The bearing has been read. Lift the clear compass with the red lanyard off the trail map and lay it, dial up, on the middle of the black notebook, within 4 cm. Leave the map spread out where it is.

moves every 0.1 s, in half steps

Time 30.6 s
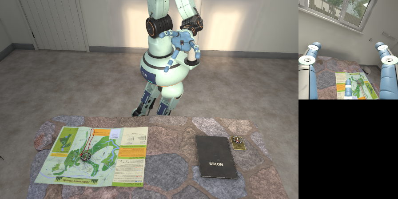C541 R527594415462507408409516539142t500418647i571541647m429541647e515523516

hold
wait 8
R496502499500502498500t500501500i499500500m501500500
R470510495502508489500t500503501i496498502m504498502
R442518489502516481500t500510503i488493504m512493504
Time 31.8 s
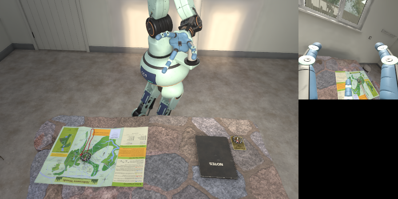C541 R524595415460509409411519541142t500419647i570540647m430540647e514523516

R425522487503522477500t500503501i496498501m504498501
R422524489502526473500t500508502i489493503m511493503
R422522493500528471500t500499498i502501497m498501497
R427520496500526473500t500500498
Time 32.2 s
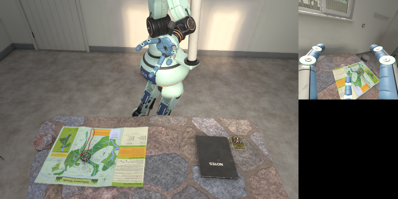C541 R507600413447519418425534556125t500427649i560535650m440535650e513523515

R432520497498526474500t500499498i504502497m496502497
R433522501496526472500t500502500i500500499m500500499
R435522503496528472500t500511501i487493502m513493502
R437520502496528472500t500506500i497498500m503498500
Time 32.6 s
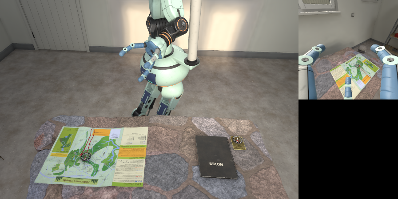C541 R492605413436529428446549568126t500428648i561535648m439535648e511523514

R441520503496526474500i498499499m502499499
R444520505494526475500t500500499i499499500m501499500
R446522506492526473500t500509501i487492501m513492501
R448522508492526473500t500502499i497499499m503498499
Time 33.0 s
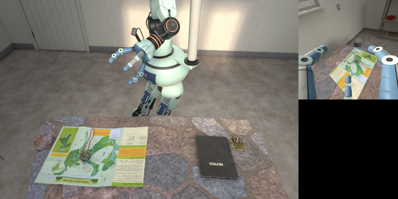C541 R478610414430541441474562574107t500437648i552530648m448530648e509524512

R452522507492526475500t500503500i499500499
R456522506490526476500t500502499i499500499m501500499
R458522506488526474500t500502499i500500499m500500499
R458522506488526474500t500501500i497498500m504498500
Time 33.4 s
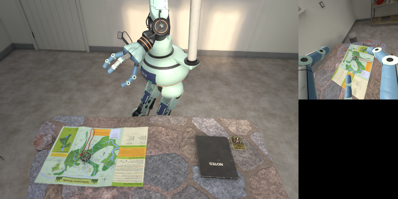C541 R468615416429551451502570571105t500439646i552530647m448530647e508525510

R460522505490526476500t500510500i487492499m514492499
R462522505488526476500t500503500i497498500m504498500
R466524504486526476500t500511500i488493500m512493500
R467524501486526476500t500501500i502501500m497502500
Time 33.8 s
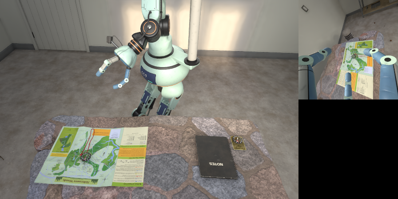C541 R461620417430559459525574563090t500445647i545526647m456525647e506526507

R469524501486526476500
R471526500486526476500t500499500i498499500m502499500
R473526498486524476500t500506500i489494499m511494499
R474526496486524476500t500502500i496498500m504498500
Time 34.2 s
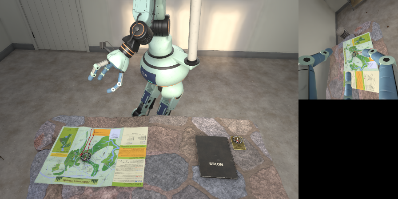C541 R454627416435568466552572546078t500449647i539522647m461523646e503527504

R474526496484526477500t500511499i488493498m512493498
R476528493484526477500t500504500i503501500m497501500
R477528491484526477500
R479528490484526477500t500500501i503502501m497502501
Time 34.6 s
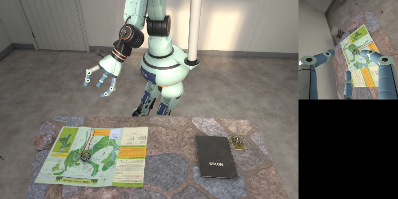C541 R449633415441575471571565526074t500454647i539522646m461522646e500530499

R479530490482526477500t500502500i501501500
R481530488482526477500t500504497i497499498m503499498
R480532486483526479500t500506499i493496499m508495498
R482532484483524479500t500504496i496498495m503498495
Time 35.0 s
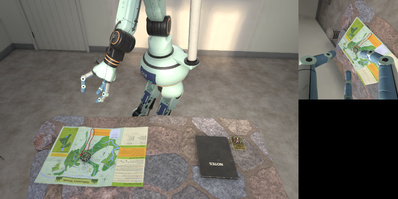C541 R445639412448580471583556505068t500458645i536521645m464521645e496533494

R482534484482524477500t500506499i493496498m507496498
R483534481483526479500t500501496i500500496m499501497
R483538479485526479500t500506498i493496498m507496498
R485540479483526479500t500498499i503502500m497502500
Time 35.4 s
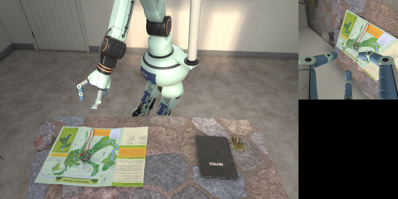C541 R442647408456585471590541483058t500462642i531518642m469518642e492537489

R485542479483526479500t500498500i503502500m497501500
R486544476483526479500
R486544476483526479500t500499499
R486548476483526479500
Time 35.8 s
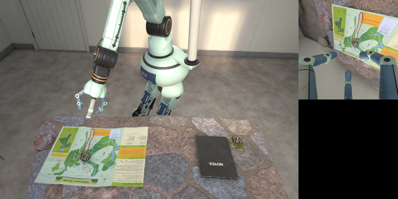C541 R438658403464588468588520458063t500461642i534520642m466519642e487543483

R488550474483526479500
R488554474483526479500
R488560474483526479500
R490562476485528481500
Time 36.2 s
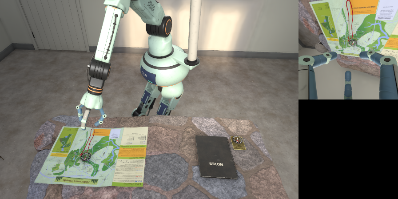C541 R436669397471588464581503441063t500461641i534520642m466519642e481552476

R494568475485528481500
R496572474485528481500
R499574478485526481500
R502566483488520484500
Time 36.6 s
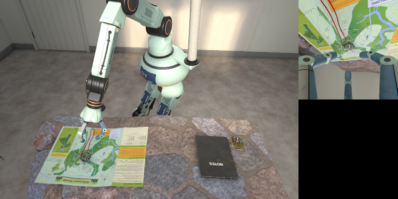C541 R436686392476589460564484425063t500461641i534520642m466519642e476563469

R502538491494512491500
R501512496
R500500500
hold
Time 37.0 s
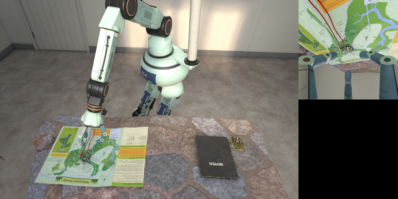C541 R436689391477589459561481423063t500461641i534520642m466519642e475567466

R498502499502500500500
R488514484513498495500
R483528469526496488500
R483536463533494482500
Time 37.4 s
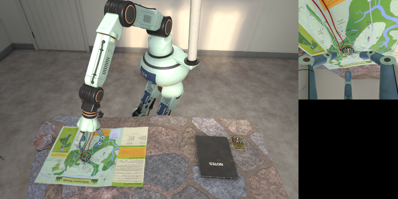C541 R434692388481593468561486422063t500461641i534520642m466519642e473574463

R484534467533494482500
R484532473533494484500
R484534475530494487500
R489532480522496489500
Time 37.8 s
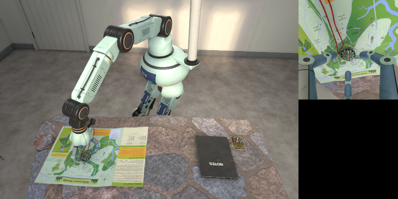C541 R430701382495600494564498423063t500461641i534520642m466519642e470598456

R493530485515498493500
R496518493507500496500
R500508498502500500500
hold
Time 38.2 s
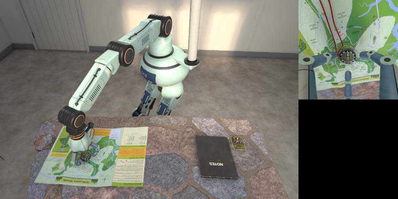C541 R430704381498600499564501424063t500461641i534520642m466519642e470615454

R498498499
hold
hold
R500512500t500501499i497498496m503499496
R500524502t500505495i496497494m504498494
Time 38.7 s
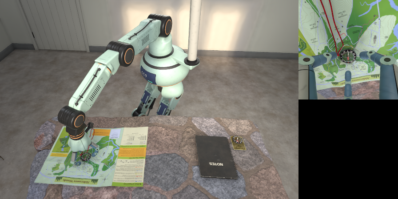C541 R430705381498600499564500424062t500461641i534520641m466519641e470615454

R500522502t500505494i496497494m504498494
R500512500i496498494m504498494
R500506500
R500506500i498499498m503499498
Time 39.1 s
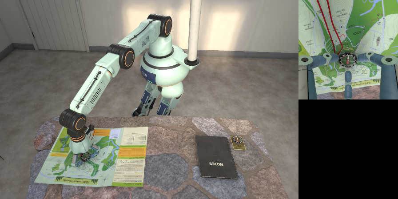C541 R430708381498600499564500424051t500466635i528516634m471517634e470618454

R500508500t500501498i499499499m501499499
R500510500t500503498i498499500m502499500
R500508500t500504498i498499500
R500508500t500502501i496497498m504497498
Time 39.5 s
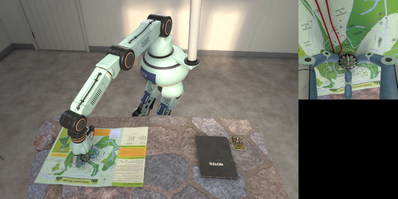C541 R430710381498600499564500424047t500468633i527516633m474515633e470620454

Rt500507499i489493494m511494494
Rt500512496i483490490m516490490
Rt500513494i483490491m515491491
Rt500511494i485491492m513493493
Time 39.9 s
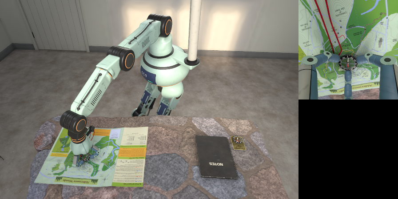C541 R430710381498600499564501424041t500470633i524515631m477513631e470621454

Ri486491493m513493494
Rt500508497i489492496m510495497
R500502500i489493496m509495497
Rt500508496i488492495m510495496
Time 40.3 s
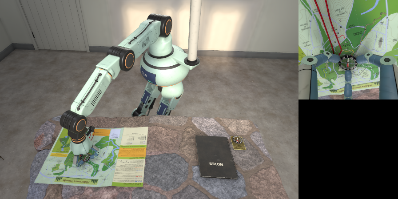C541 R430710381498600499564500424041t500470633i525515632m477513631e470621454

Rt500509496
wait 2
R500502500
hold
R500500500
hold
R500498500
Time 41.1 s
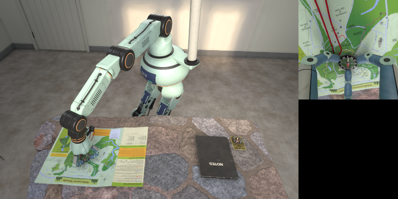C541 R430710381498600499564500424041t500470633i524515632m477513632e470620454

R500496500
R500492500
R500486500
R500480500
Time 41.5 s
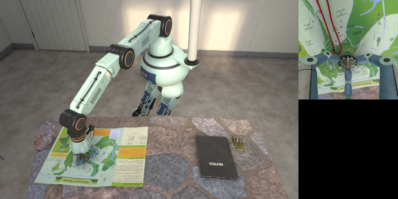C541 R430708381498600499564500424041t500470633i524516633m478513632e470618454

R500476500
R500474500t500506497i492493496m507496496
R500476500
R500484500
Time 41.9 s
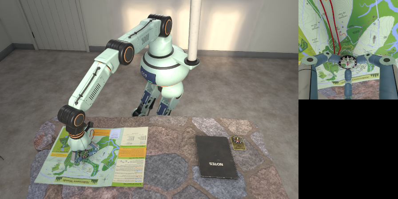C541 R430703381498600499564500424041t500469633i524516633m478513632e470613454

Rt500507497i491493495m508495496
Rt500508496i490492494m509495495
Rt500509496i489491494m510494494
hold
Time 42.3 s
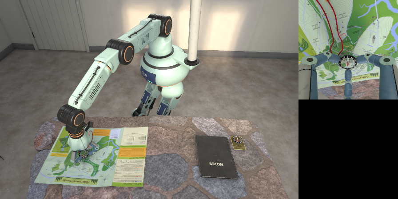C541 R430703381498600499564500424041t500469633i524516633m478513632e470612454

hold
hold
hold
hold
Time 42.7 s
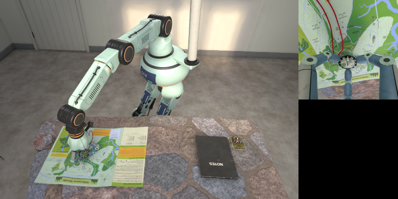C541 R430703381498600499564500424041t500469633i524515633m478512632e470612454

hold
hold
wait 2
R508480500495498503500
R518458500487496507500
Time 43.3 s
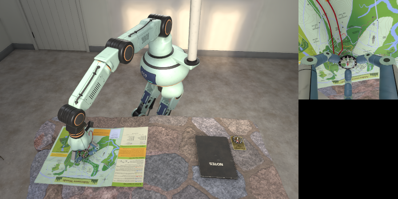C541 R430702381497600498565500424041t500469633i524515633m478512632e470608454

R537446500481494508500
R557446499479490509500
R577446497478486511500
R592452497478482509500t500505499i494496498m506497499
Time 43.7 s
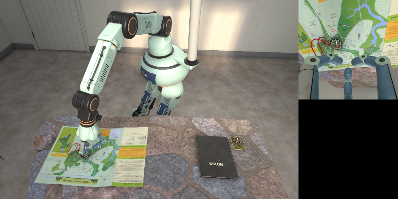C541 R439691380491598483569494428022t500477630i516508628m485508628e477580458

R600460497479480507500t500504500i496498500
R584474499483484506500t500505504i501501506m499501506
R541488499492492502500t500507503i501501505m499501505
R510498500t500503502i500500504m500500504
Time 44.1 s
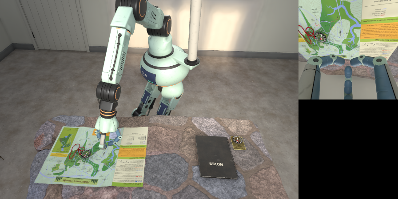C541 R458683379488594468578489439015t500482631i513507630m488507630e485567461

Rt500504500i498499501
Rt500502499i496498498m504498498
R500500500t500502500i499500500m501500500
R500500500t500501499i497499498m503498498
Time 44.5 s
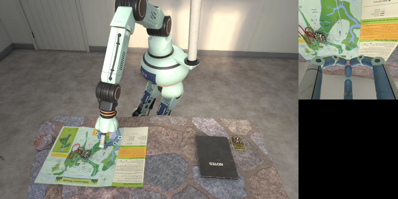C541 R458683379489594468578488439009t500487632i511506631m490506631e485567461

Rt500500501i501501501m499500501
hold
hold
Rm499501501
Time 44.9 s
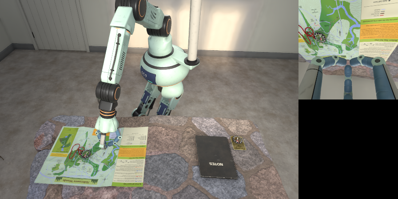C541 R458683379489594468578488439010t500487632i511506632m489506632e485567461

hold
R498500500t500494500i505503500m494504500
R487504505501508498500t500482500i516509500m484509500
R471508509505518495500t500479504i519511505m480511505
R461512511507524494500t500483505i516509506
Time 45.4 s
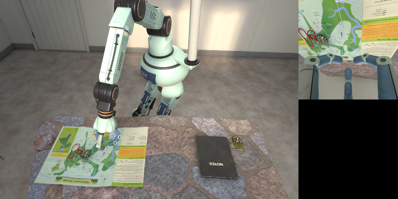C541 R455684380489595471574488434038t500472634i523513633m477513633e483568461

R460514511508530492500
R460516511508532492500
R461516511508532492500
R463516509508532492500
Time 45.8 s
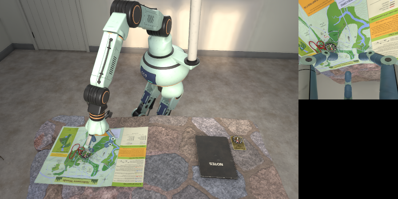C541 R447687382489597478559488420056t500464638i531518638m469518637e479574460

R465518508508534492500
R467518508508532492500
R467518508508532492500
R467522508508532490500
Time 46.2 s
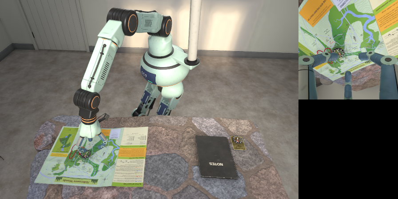C541 R439691384492599488533491406057t500464638i531518638m468518637e475582458

R469526507508532490500
R468532505508532492500
R468536503508530492500
R474538502506526492500
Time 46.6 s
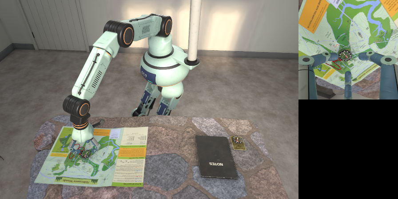C541 R432698386497600496509496401057t500464638i531518638m468518637e470595457

R482536500505520495500
R490530500
R496522499
R498512499
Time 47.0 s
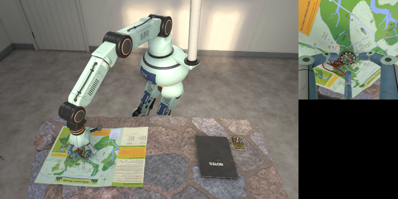C541 R429704386499600498500498400057t500464638i531518638m468518637e468605456

hold
hold
hold
R498510499t500503496i497498496m503499496
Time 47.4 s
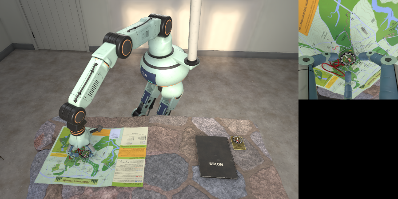C541 R429705386499600498501498400057t500464638i531518638m468518637e468606456

R498522499t500504498i495497498m506497498
R498524500t500501499i498499496m503499497
R498520500t500502499i498499499m503499499
R500516500t500506498i491495496m509495496
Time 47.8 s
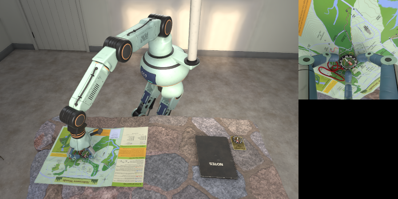C541 R429710386499600498501498400048t500467635i528516634m473516634e468610456

R500516500t500502498i498499498m502499498
R500514500t500502499i502501500
R500514500t500502500i496498498m507496496
Rt500507499i489494496m514492493
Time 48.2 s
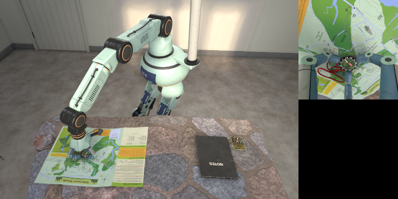C541 R429711386499600498501498400043t500470632i526515632m476514632e468612456

R500512500t500509498i486492494m516490491
Rt500508499i487493495m514492493
R500512502t500504501i492496498m510494496
Rt500502501i495498499m507496497
Rt500500501i497499500m505497498
Rt500498502i499500501m503498499
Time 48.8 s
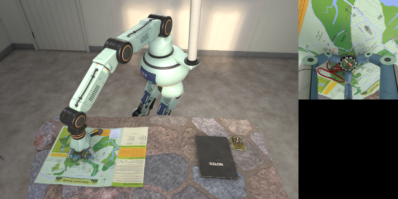C541 R429711386499600498501498400042t500470632i526514632m476514632e468612456

R500508502i500501501m502499499
R500504502i499500501m503498499
Rt500501501i496498500m507497497
Rt500503500i493497498m509495496
Rt500504500i493496498
R500504500
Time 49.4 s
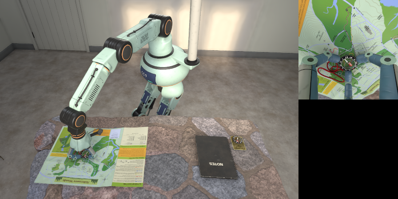C541 R429710386499600498501498400042t500470633i526515633m477514632e468611456

hold
hold
R502502501
hold
R500500500
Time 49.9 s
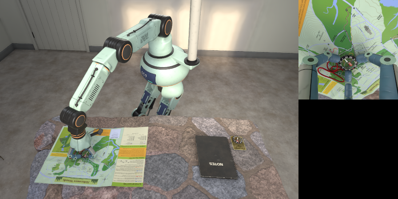C541 R429710386499600498501498400042t500470634i526514633m477514632e468611456

R500498500
R500494500
R500488500
R500482500
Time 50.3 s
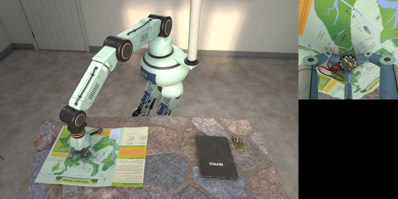C541 R429708386499600498501498400042t500469634i526514633m477513632e468609456

R500478500t500505498m507497497
R500476500
R500480500
R500488500
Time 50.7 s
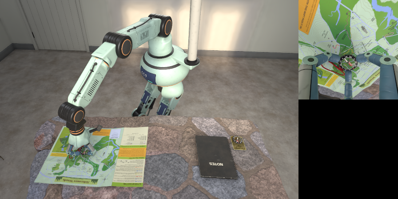C541 R429704386499600498501498400042t500470634i526514633m477514632e468605456

R500496500
hold
hold
hold
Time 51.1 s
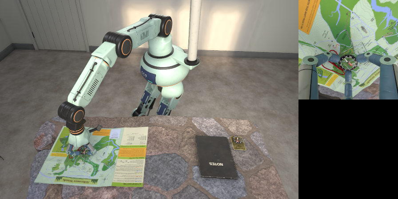C541 R429704386499600498501498400042t500470634i526514633m477514632e468605456

hold
hold
R504490499499500502500
R508478498497500503500
R516466498491498504500m506496498
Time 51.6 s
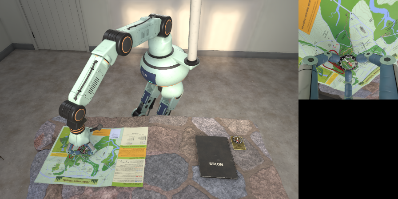C541 R430701386498600497501497400042t500470634i526514633m477514632e469601456

R526462498487496507500
R540456497485494507500
R554458496483492508500t500504498i495498499m505497498
R568458492480490511500
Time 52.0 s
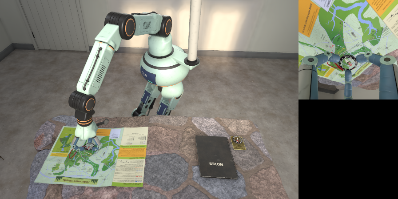C541 R436694385493599487505488401042t500470634i526514633m476513633e474582459

R580460492480488511500i495498498
R592462491481486508500t500502499i496498498m504498498
R598468490483484506500
R600472489485484506500
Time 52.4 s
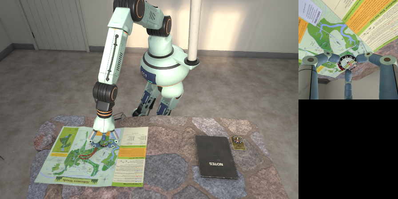C541 R457685382488595470517472405043t500469634i526515634m476514633e484566462

R603476491487484505500
R605480492488482503500
R605482492490482502500
R601484493494484501500t500503498i495498498m505497497
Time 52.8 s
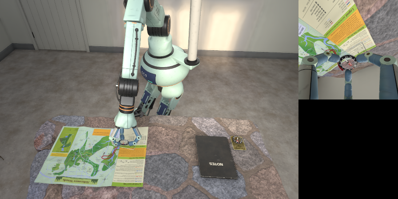C541 R479680380489591460530465411043t500469634i526514634m476514633e495559464

R603486493498484499500t500504498m506497497
R603488495500484498500t500505498i494497497m507496497
R606490496500484500500
R606492496500484500500
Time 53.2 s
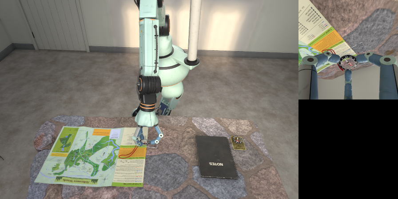C541 R502677379494590458540464416042t500470633i526514633m476514633e505556464

R604494497502482500500
R604494498501482498500
R607494500500484498500
R605498502500484500500
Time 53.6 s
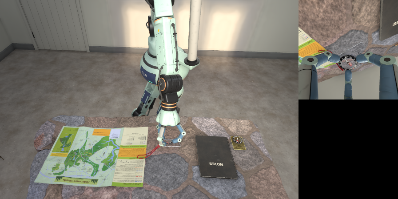C541 R525675378500591458550464422042t500470633i526514633m476514633e515555463

R603500503500484500500
R601500503500484498500
R595500505500484498500
R584500507500486500500
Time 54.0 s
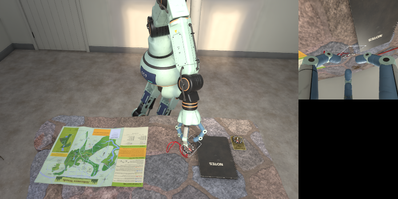C541 R548675379505591458559464428034t500473632i522513632m481511631e525556463

R574502508500488500500t500505498i493496497m508495497
R563504506500490500500t500505497i494497497m507496497
R553504506500490498500t500508501i493496502m502499503
R528502504t500509502i494497503m501500504
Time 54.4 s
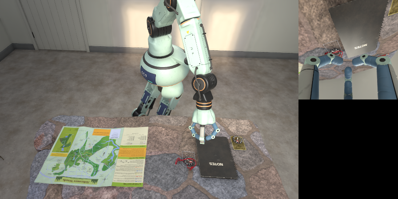C541 R562676381508591459565464433020t500479630i516509629m488507629e532557463

Rt500508502i499500503m500500503
R498500500500500500500t500503501i497498501m502499501
Rt500499500i499499500
Rt500501498i495497497m505497497
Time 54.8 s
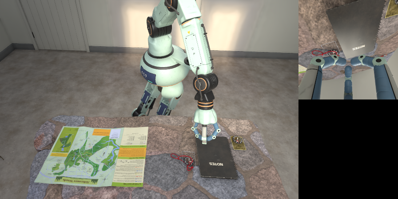C541 R563676381508591458565464434013t500486633i513508632m488507632e532557463

R500500500t500501500i499500500m501499500
Rt500503499i497498498m503498498
Rt500505498i495497497m504497497
Rt500500501i501500501m499500501
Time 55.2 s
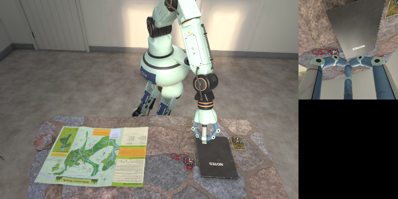C541 R563676381508591458565464434006t500488631i509505631m491505631e532557463

Rt500499501m497501502
Rt500498502
R495502497502504500500t500488501i512507501m488507501
R488504493506510499500t500480503i520512505m480512505
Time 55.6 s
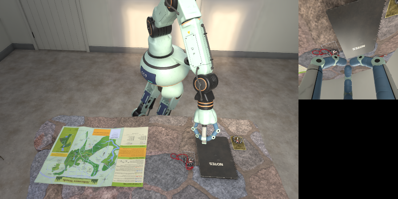C541 R562676381508591459565464433013t500485633i512507632m488507632e532557463

R481508488510518498500t500479505
R476510485514524497500t500486504
R474512484516528498500
R476512483518530498500
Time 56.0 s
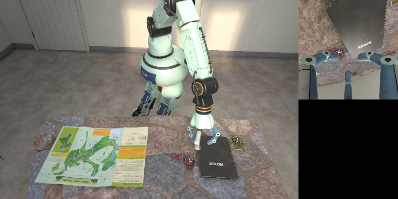C541 R558678378504594465554469422053t500465637i530517637m470517637e531561460

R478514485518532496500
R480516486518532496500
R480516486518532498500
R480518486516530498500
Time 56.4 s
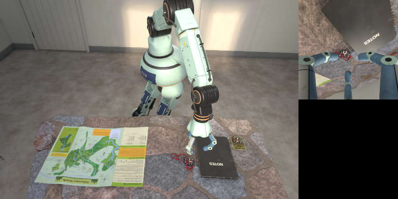C541 R553681375499598480530481406055t500464638i531518637m470517637e530569455

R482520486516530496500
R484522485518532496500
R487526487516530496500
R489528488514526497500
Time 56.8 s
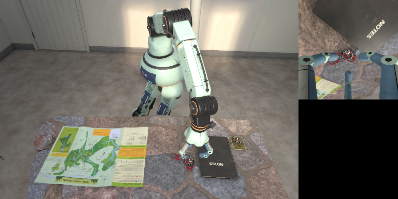C541 R549686373499600493507493401055t500464637i531518637m470517637e530580450

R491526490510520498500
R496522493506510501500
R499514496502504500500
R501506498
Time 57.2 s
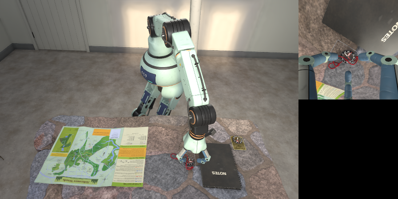C541 R548691371499600498497498400055t500464637i531518637m470517637e530588447

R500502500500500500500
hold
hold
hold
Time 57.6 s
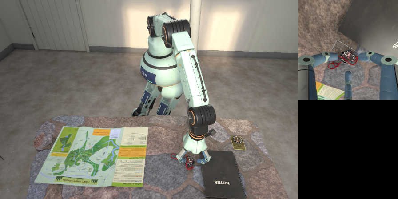C541 R548691371499600498497498400055t500464637i531518637m470517637e530588447

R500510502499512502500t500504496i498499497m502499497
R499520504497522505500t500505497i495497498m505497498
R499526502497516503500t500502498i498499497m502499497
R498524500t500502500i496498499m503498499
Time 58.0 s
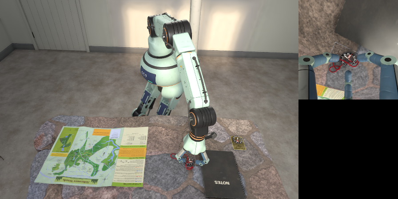C541 R548694371497600497487497401049t500468635i528516635m472516635e530589446

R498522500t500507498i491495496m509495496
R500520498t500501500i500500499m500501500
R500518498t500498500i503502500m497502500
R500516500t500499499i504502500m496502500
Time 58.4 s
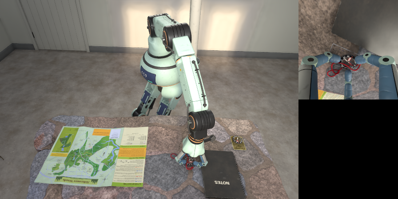C541 R548698371497600496486496401040t500470634i523513631m477513631e530592446

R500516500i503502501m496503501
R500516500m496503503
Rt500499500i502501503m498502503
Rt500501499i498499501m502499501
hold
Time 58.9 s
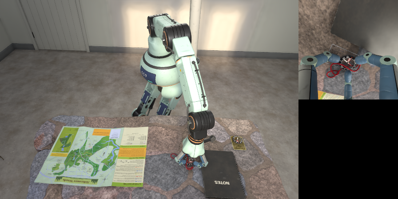C541 R548699371497600496486495401040t500469633i523513629m477513629e530592446

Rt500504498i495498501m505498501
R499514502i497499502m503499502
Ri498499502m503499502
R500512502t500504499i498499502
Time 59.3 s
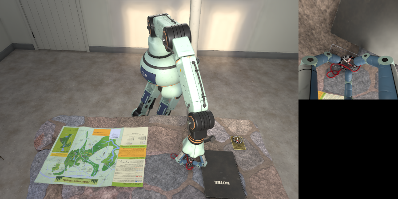C541 R548699371497600496486495401033t500471632i520511629m481511628e530592446

R500502500m501499502
R500494500
R498490500t500501500i502501502m498501503
R498490500502498501500t500497501i506503502m494503503
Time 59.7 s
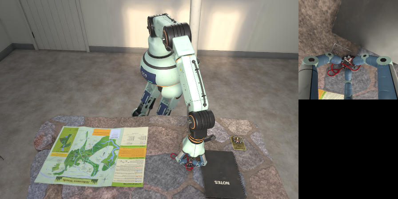C541 R547698371497600497487496401031t500474632i519511631m481511631e530591446

R500494500502490501500t500492506i513507507m488507507
R502498500502484500500t500491506m489507506
R500500500502488500500m492505505
hold
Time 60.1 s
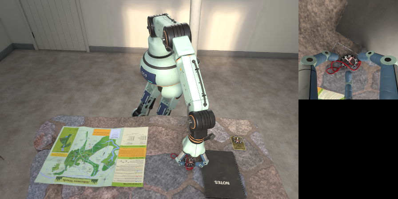C541 R547697371497600498495498400055t500464638i531517637m469518638e530591446

hold
hold
R500502498
R499504496t500502497i498499496m502498496
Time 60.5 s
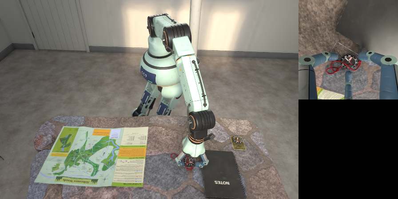C541 R547697371497600498495498400056t500464638i531518638m469518638e530592446

R500506498t500503497i498499499m502498499
R500506498t500508496i491495497m509495497
R500508498t500502499i497499499m502499499
R500508500t500505499i491495496m508495496
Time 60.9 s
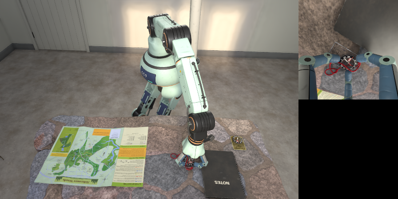C541 R547699371497600498495498400045t500469634i526515635m474515635e530593445

R500508500t500508498i487493493m512493493
R500508500t500511496i485491492m515492492
R500508500t500508497i490494495m511494495
Rt500512494i486492492m514492492
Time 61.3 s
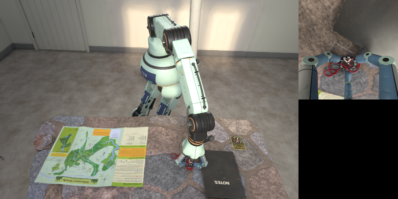C541 R547699370497600498495498400041t500471634i524514633m475514633e530594445

R500508502t500510495i489494494m511494494
R500510502t500508497i491495496m509495496
Rt500506498i493496497m507496497
Ri494496498m506497498
R498508500t500505499i495497498
Rt500504499m505497499
Ri496497499m504498499
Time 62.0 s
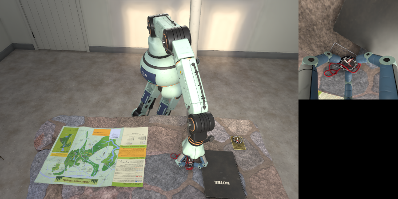C541 R547700371497600498495497400042t500471633i525515633m475514633e530594445

R500506500
R500504500i495497498m505497498
Rt500507498i492495497m508495497
Rt500509497i489494495m511494495
hold
R500504500
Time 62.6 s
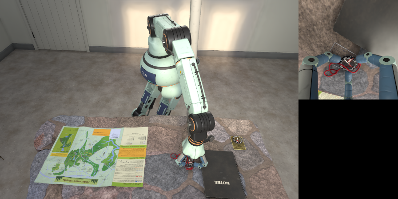C541 R547700371497600498495498400041t500471633i525515633m475515633e530594445

R500502500
hold
R500500500
R500496500
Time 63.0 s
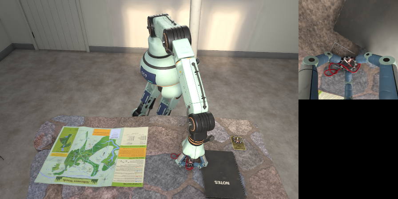C541 R547699371497600498495498400041t500472634i524515633m475515633e530594445

R500488500t500507497i491494496m509494496
R500482500t500506497i492495496m508495496
R506476501
R515472503
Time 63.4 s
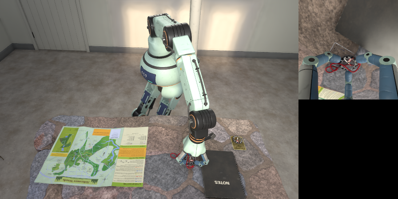C541 R548695371497600498495498400041t500471634i525515633m475515633e531591446

R534478504
R553486508501500498500
R570492510
R581498512501500498500
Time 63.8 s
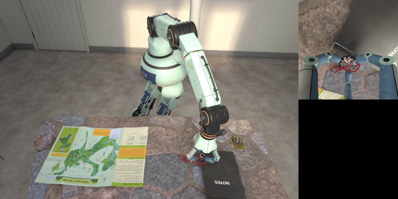C541 R561692373498600498495498400041t500471634i525515633m475515633e536590447

R581504512501498496500
R573508512
R560512509
R543514507500500498500
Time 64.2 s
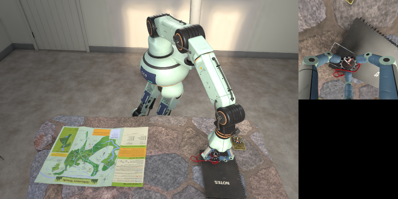C541 R574694375499600499496499400041t500471633i525515633m475515633e544594448

R523512503
R513510501
R506510501
R502508500
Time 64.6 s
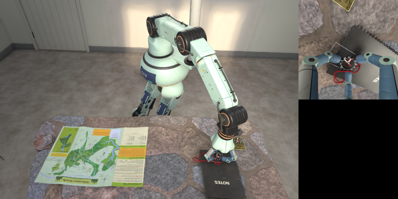C541 R578696375500600499495499400041t500471634i525515633m475515633e546597448

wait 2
Rt500508497i491494496m509494496
Ri490494495m510494495
Rt500509496
R500498498500500498500
R499492494498500499500
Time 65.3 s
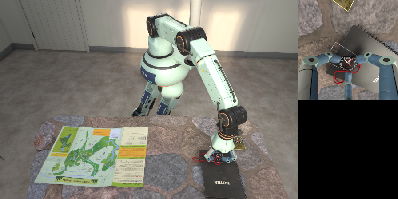C541 R578696375501600498495498400041t500471633i524514633m475514633e546596448

R499488478496500499500t500507497i491494496m509495496
R500486463491500498500i492495497m508495497
R498492449489500496500
R500496445489500496500
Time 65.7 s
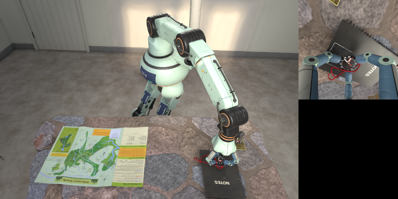C541 R578694368502600493495493400041t500472633i524514634m476515633e545600448

R499502451491500496500
R499504461493500497500m506496497
R498508476496500499500t500503499i496498498m504497498
R501508487t500500502i499499503m501499503
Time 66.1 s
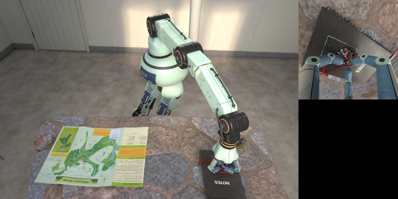C541 R578694360504599488495488401023t500479630i516509630m484509629e546613446

R501506494t500508502i499499503m501499503
Ri499499503m501499503
Rt500503502i496498501m503498501
R500500500t500502501m504498500
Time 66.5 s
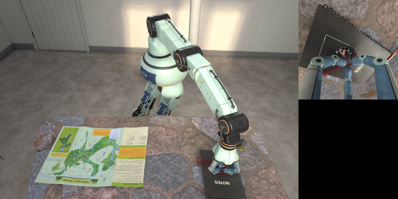C541 R578695359504599488495488401015t500487631i514508633m485508633e546616447

R500500500t500499500i497499498m503498498
Rt500502499i495497496m505497496
Rt500504498i493496495m507496495
hold
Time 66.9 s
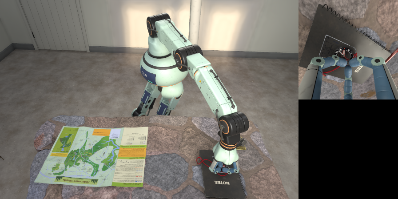C541 R578695359504599488495488401006t500488630i509505630m491505630e546615447

Rt500503499m504498498
Rt500497503i504503504m496502504
hold
Rt500491502i509506503m491505503
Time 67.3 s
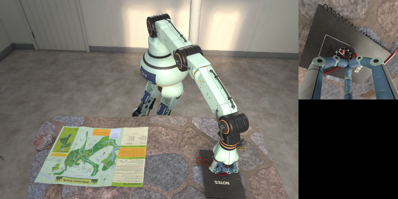C541 R578694359504599488495488401006t500489631i509505631m490505631e546615447

R500498500t500478501i517510501m483510501
R500494500t500471506i523513509m477514509
R500490502t500466509
R503490503t500475507
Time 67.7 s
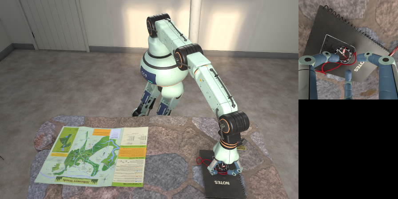C541 R578693359504599488495488401055t500463636i530517639m470517639e546613447

R506494507502498501500t500484504
R507496511504496501500t500493501
R509494512504496501500t500507501
R510494516505496503500t500513500
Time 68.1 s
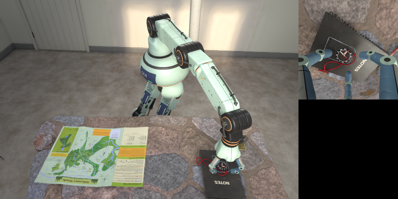C541 R579691360504599490497490401071t500448640i534519641m466520641e547611447

R509500514505496503500t500511501
R509502510504496501500t500506501
R506502507504496501500
hold
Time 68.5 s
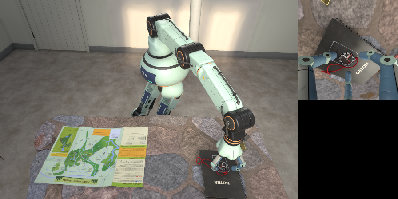C541 R581691363503600493500493400063t500460641i534519641m466520641e548614447

hold
hold
R499504502501500504500t500502498i499500498m501499498
R499506506499500506500t500504499i496498499m504497499
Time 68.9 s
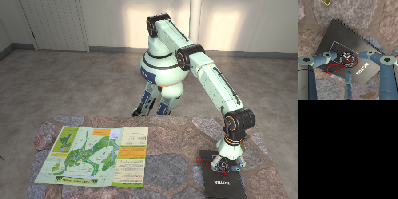C541 R581691364502600494501494400063t500460641i534519641m466520641e549616447

R499510506t500502498i498499497m503499497
R499508502500500502500t500501500i498499500m502499500
R498512500t500503500i496497499m505498499
R500512498t500502497i498498495m502499495
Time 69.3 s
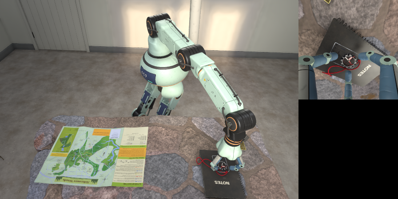C541 R580693364499600494501494400057t500463640i531518639m469518639e549616448

R500508498t500503494i498499495m502499495
R500508500t500501498i500500499m500500499
R500510500t500504498i496498499m504497499
R500510500t500505499i493496498m507496498
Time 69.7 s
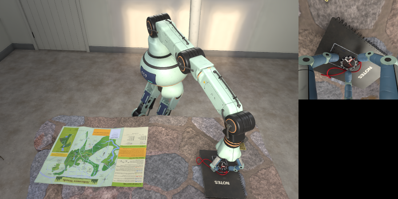C541 R580695364499600494501494400050t500467636i528516636m472517636e549620448

R500512500t500505499m507496497
R502512500t500503499i494497497m506497497
R500512500
R500512500m505497497
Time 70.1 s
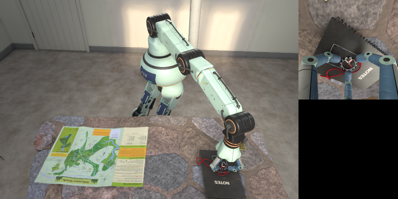C541 R580696364499600494501494400043t500471633i526514634m474515634e549622448

Ri495498498m505498498
Rt500499501i497499499m502499499
Rt500498502i499500500m501500500
Rt500497502i500501500m500501500
Rm499501501
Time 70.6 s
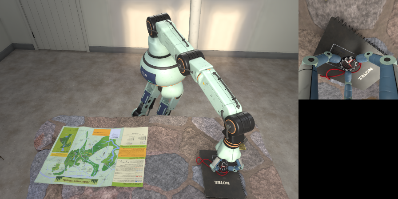C541 R581696364500600494501494400044t500471633i527515634m474515634e549622448

Rt500496503i501502501
Rt500501499i496499498m504498498
Rt500502499i495498498
Rt500504498i492496497m508496497
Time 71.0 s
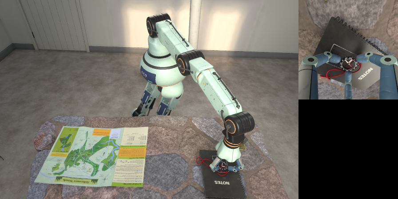C541 R581697364499600494501494400044t500471632i526515633m474515633e549622448

Rt500503499i494497498m506497498
R500504500i495498498m505498498
R500502502i494497498m505497498
R500502502t500504499i492496497m508496497
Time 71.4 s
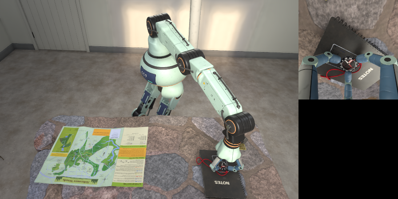C541 R581696364499600494501494400043t500472632i526515633m474514633e549621448

R500502500t500505498i491495496m509495496
hold
R500500500
R500498500
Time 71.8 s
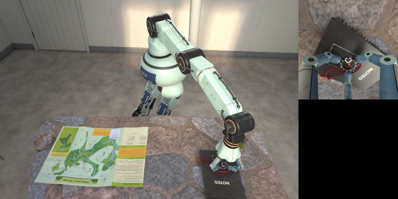C541 R580696364499600494501494400042t500472632i526514633m474514632e549620448

R500496498
R499494496498500499500
R497494495496500499500
R491492490496500499500
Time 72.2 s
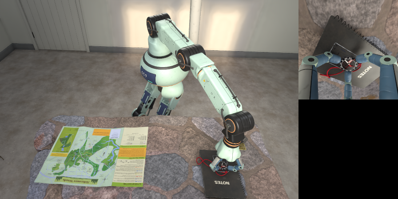C541 R580695364500600493501493400042t500472632i526514632m474514632e549616447

R487494487495500497500
R486500485495500497500
R488502482496500499500
R491506488
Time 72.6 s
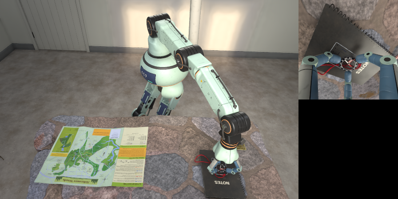C541 R577695360501599489501489401042t500472632i526514632m474514632e547616447

R494508491
R497506497
R500508498
R500506500
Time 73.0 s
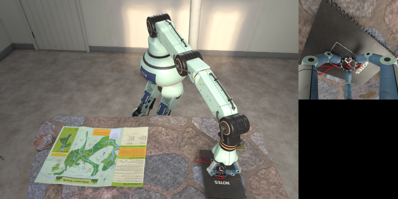C541 R577696359501599489501489401042t500472631i526514633m474514632e547622447

hold
hold
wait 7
Rt500502499i495498498m505497498
Rt500500501i499500500m501500500
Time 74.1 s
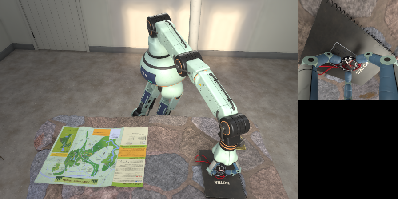C541 R577696359501599489501489401042t500472631i526514633m474514632e547623447

Rt500498500i502501500m498501500
Rt500496502i503502502m497502502
hold
hold
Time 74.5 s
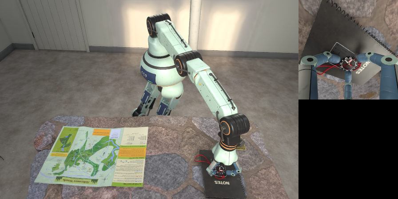C541 R577696359501599489501489401047t500470632i529516635m472516633e547623447

Rt500497502m498501502
Rm498501502
Rt500496502m497501502
hold
R500502500t500493504i502501503m494503506e500484498
R500498500t500493504i502502503m494504506
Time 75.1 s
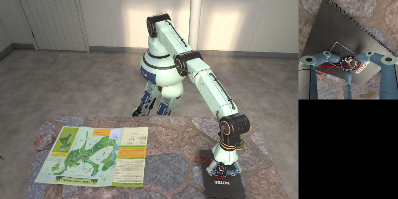C541 R577696359501599489501489401049t500469632i529516635m472516634e547622447

R500490500t500494503m494504506
R500484502t500497500m497503503
R501468504496500499500t500494505i509505509m492505508
R498452509491500496500t500482510i516509509m486508507
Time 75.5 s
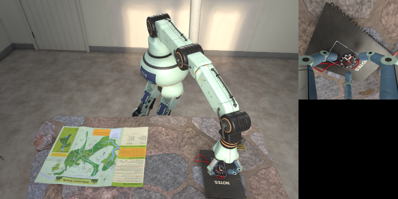C541 R577693360501599489501489401060t500462635i531518638m465520640e546610447

R493438516486502493500t500483510i515509507
R490430527481502490500m493504501
R486426538477500489500t500496502
R483426549475500489500
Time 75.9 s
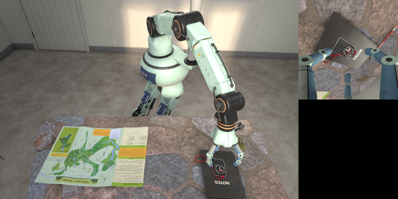C541 R575677364508596474499474403094t500445646i547527646m452527647e540578452

R482432554477502489500
R481444552484500491500
R486462538488500494500
R494484518
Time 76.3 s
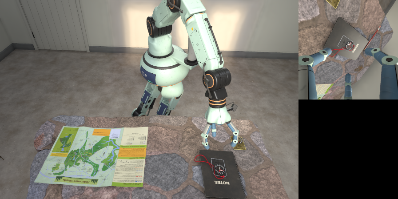C541 R571664374514591460496460408095t500445647i548528646m452528647e534557463

R499498504
hold
hold
hold
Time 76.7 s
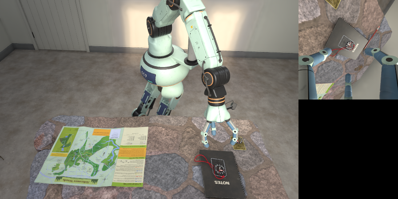C541 R571664375514591460496460408095t500445647i548528646m452528647e534556464

hold
hold
hold
hold
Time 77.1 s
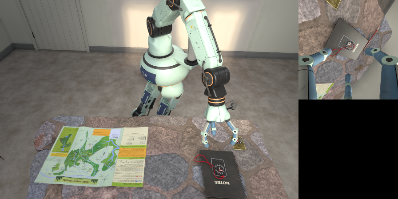C541 R571664375514591460496460408095t500445647i548528646m452528647e534556464

hold
hold
hold
hold
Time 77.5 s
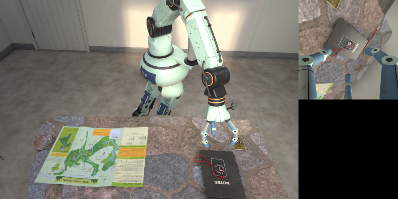C541 R571664375514591460496460408095t500445647i548528646m452528647e534556464

done
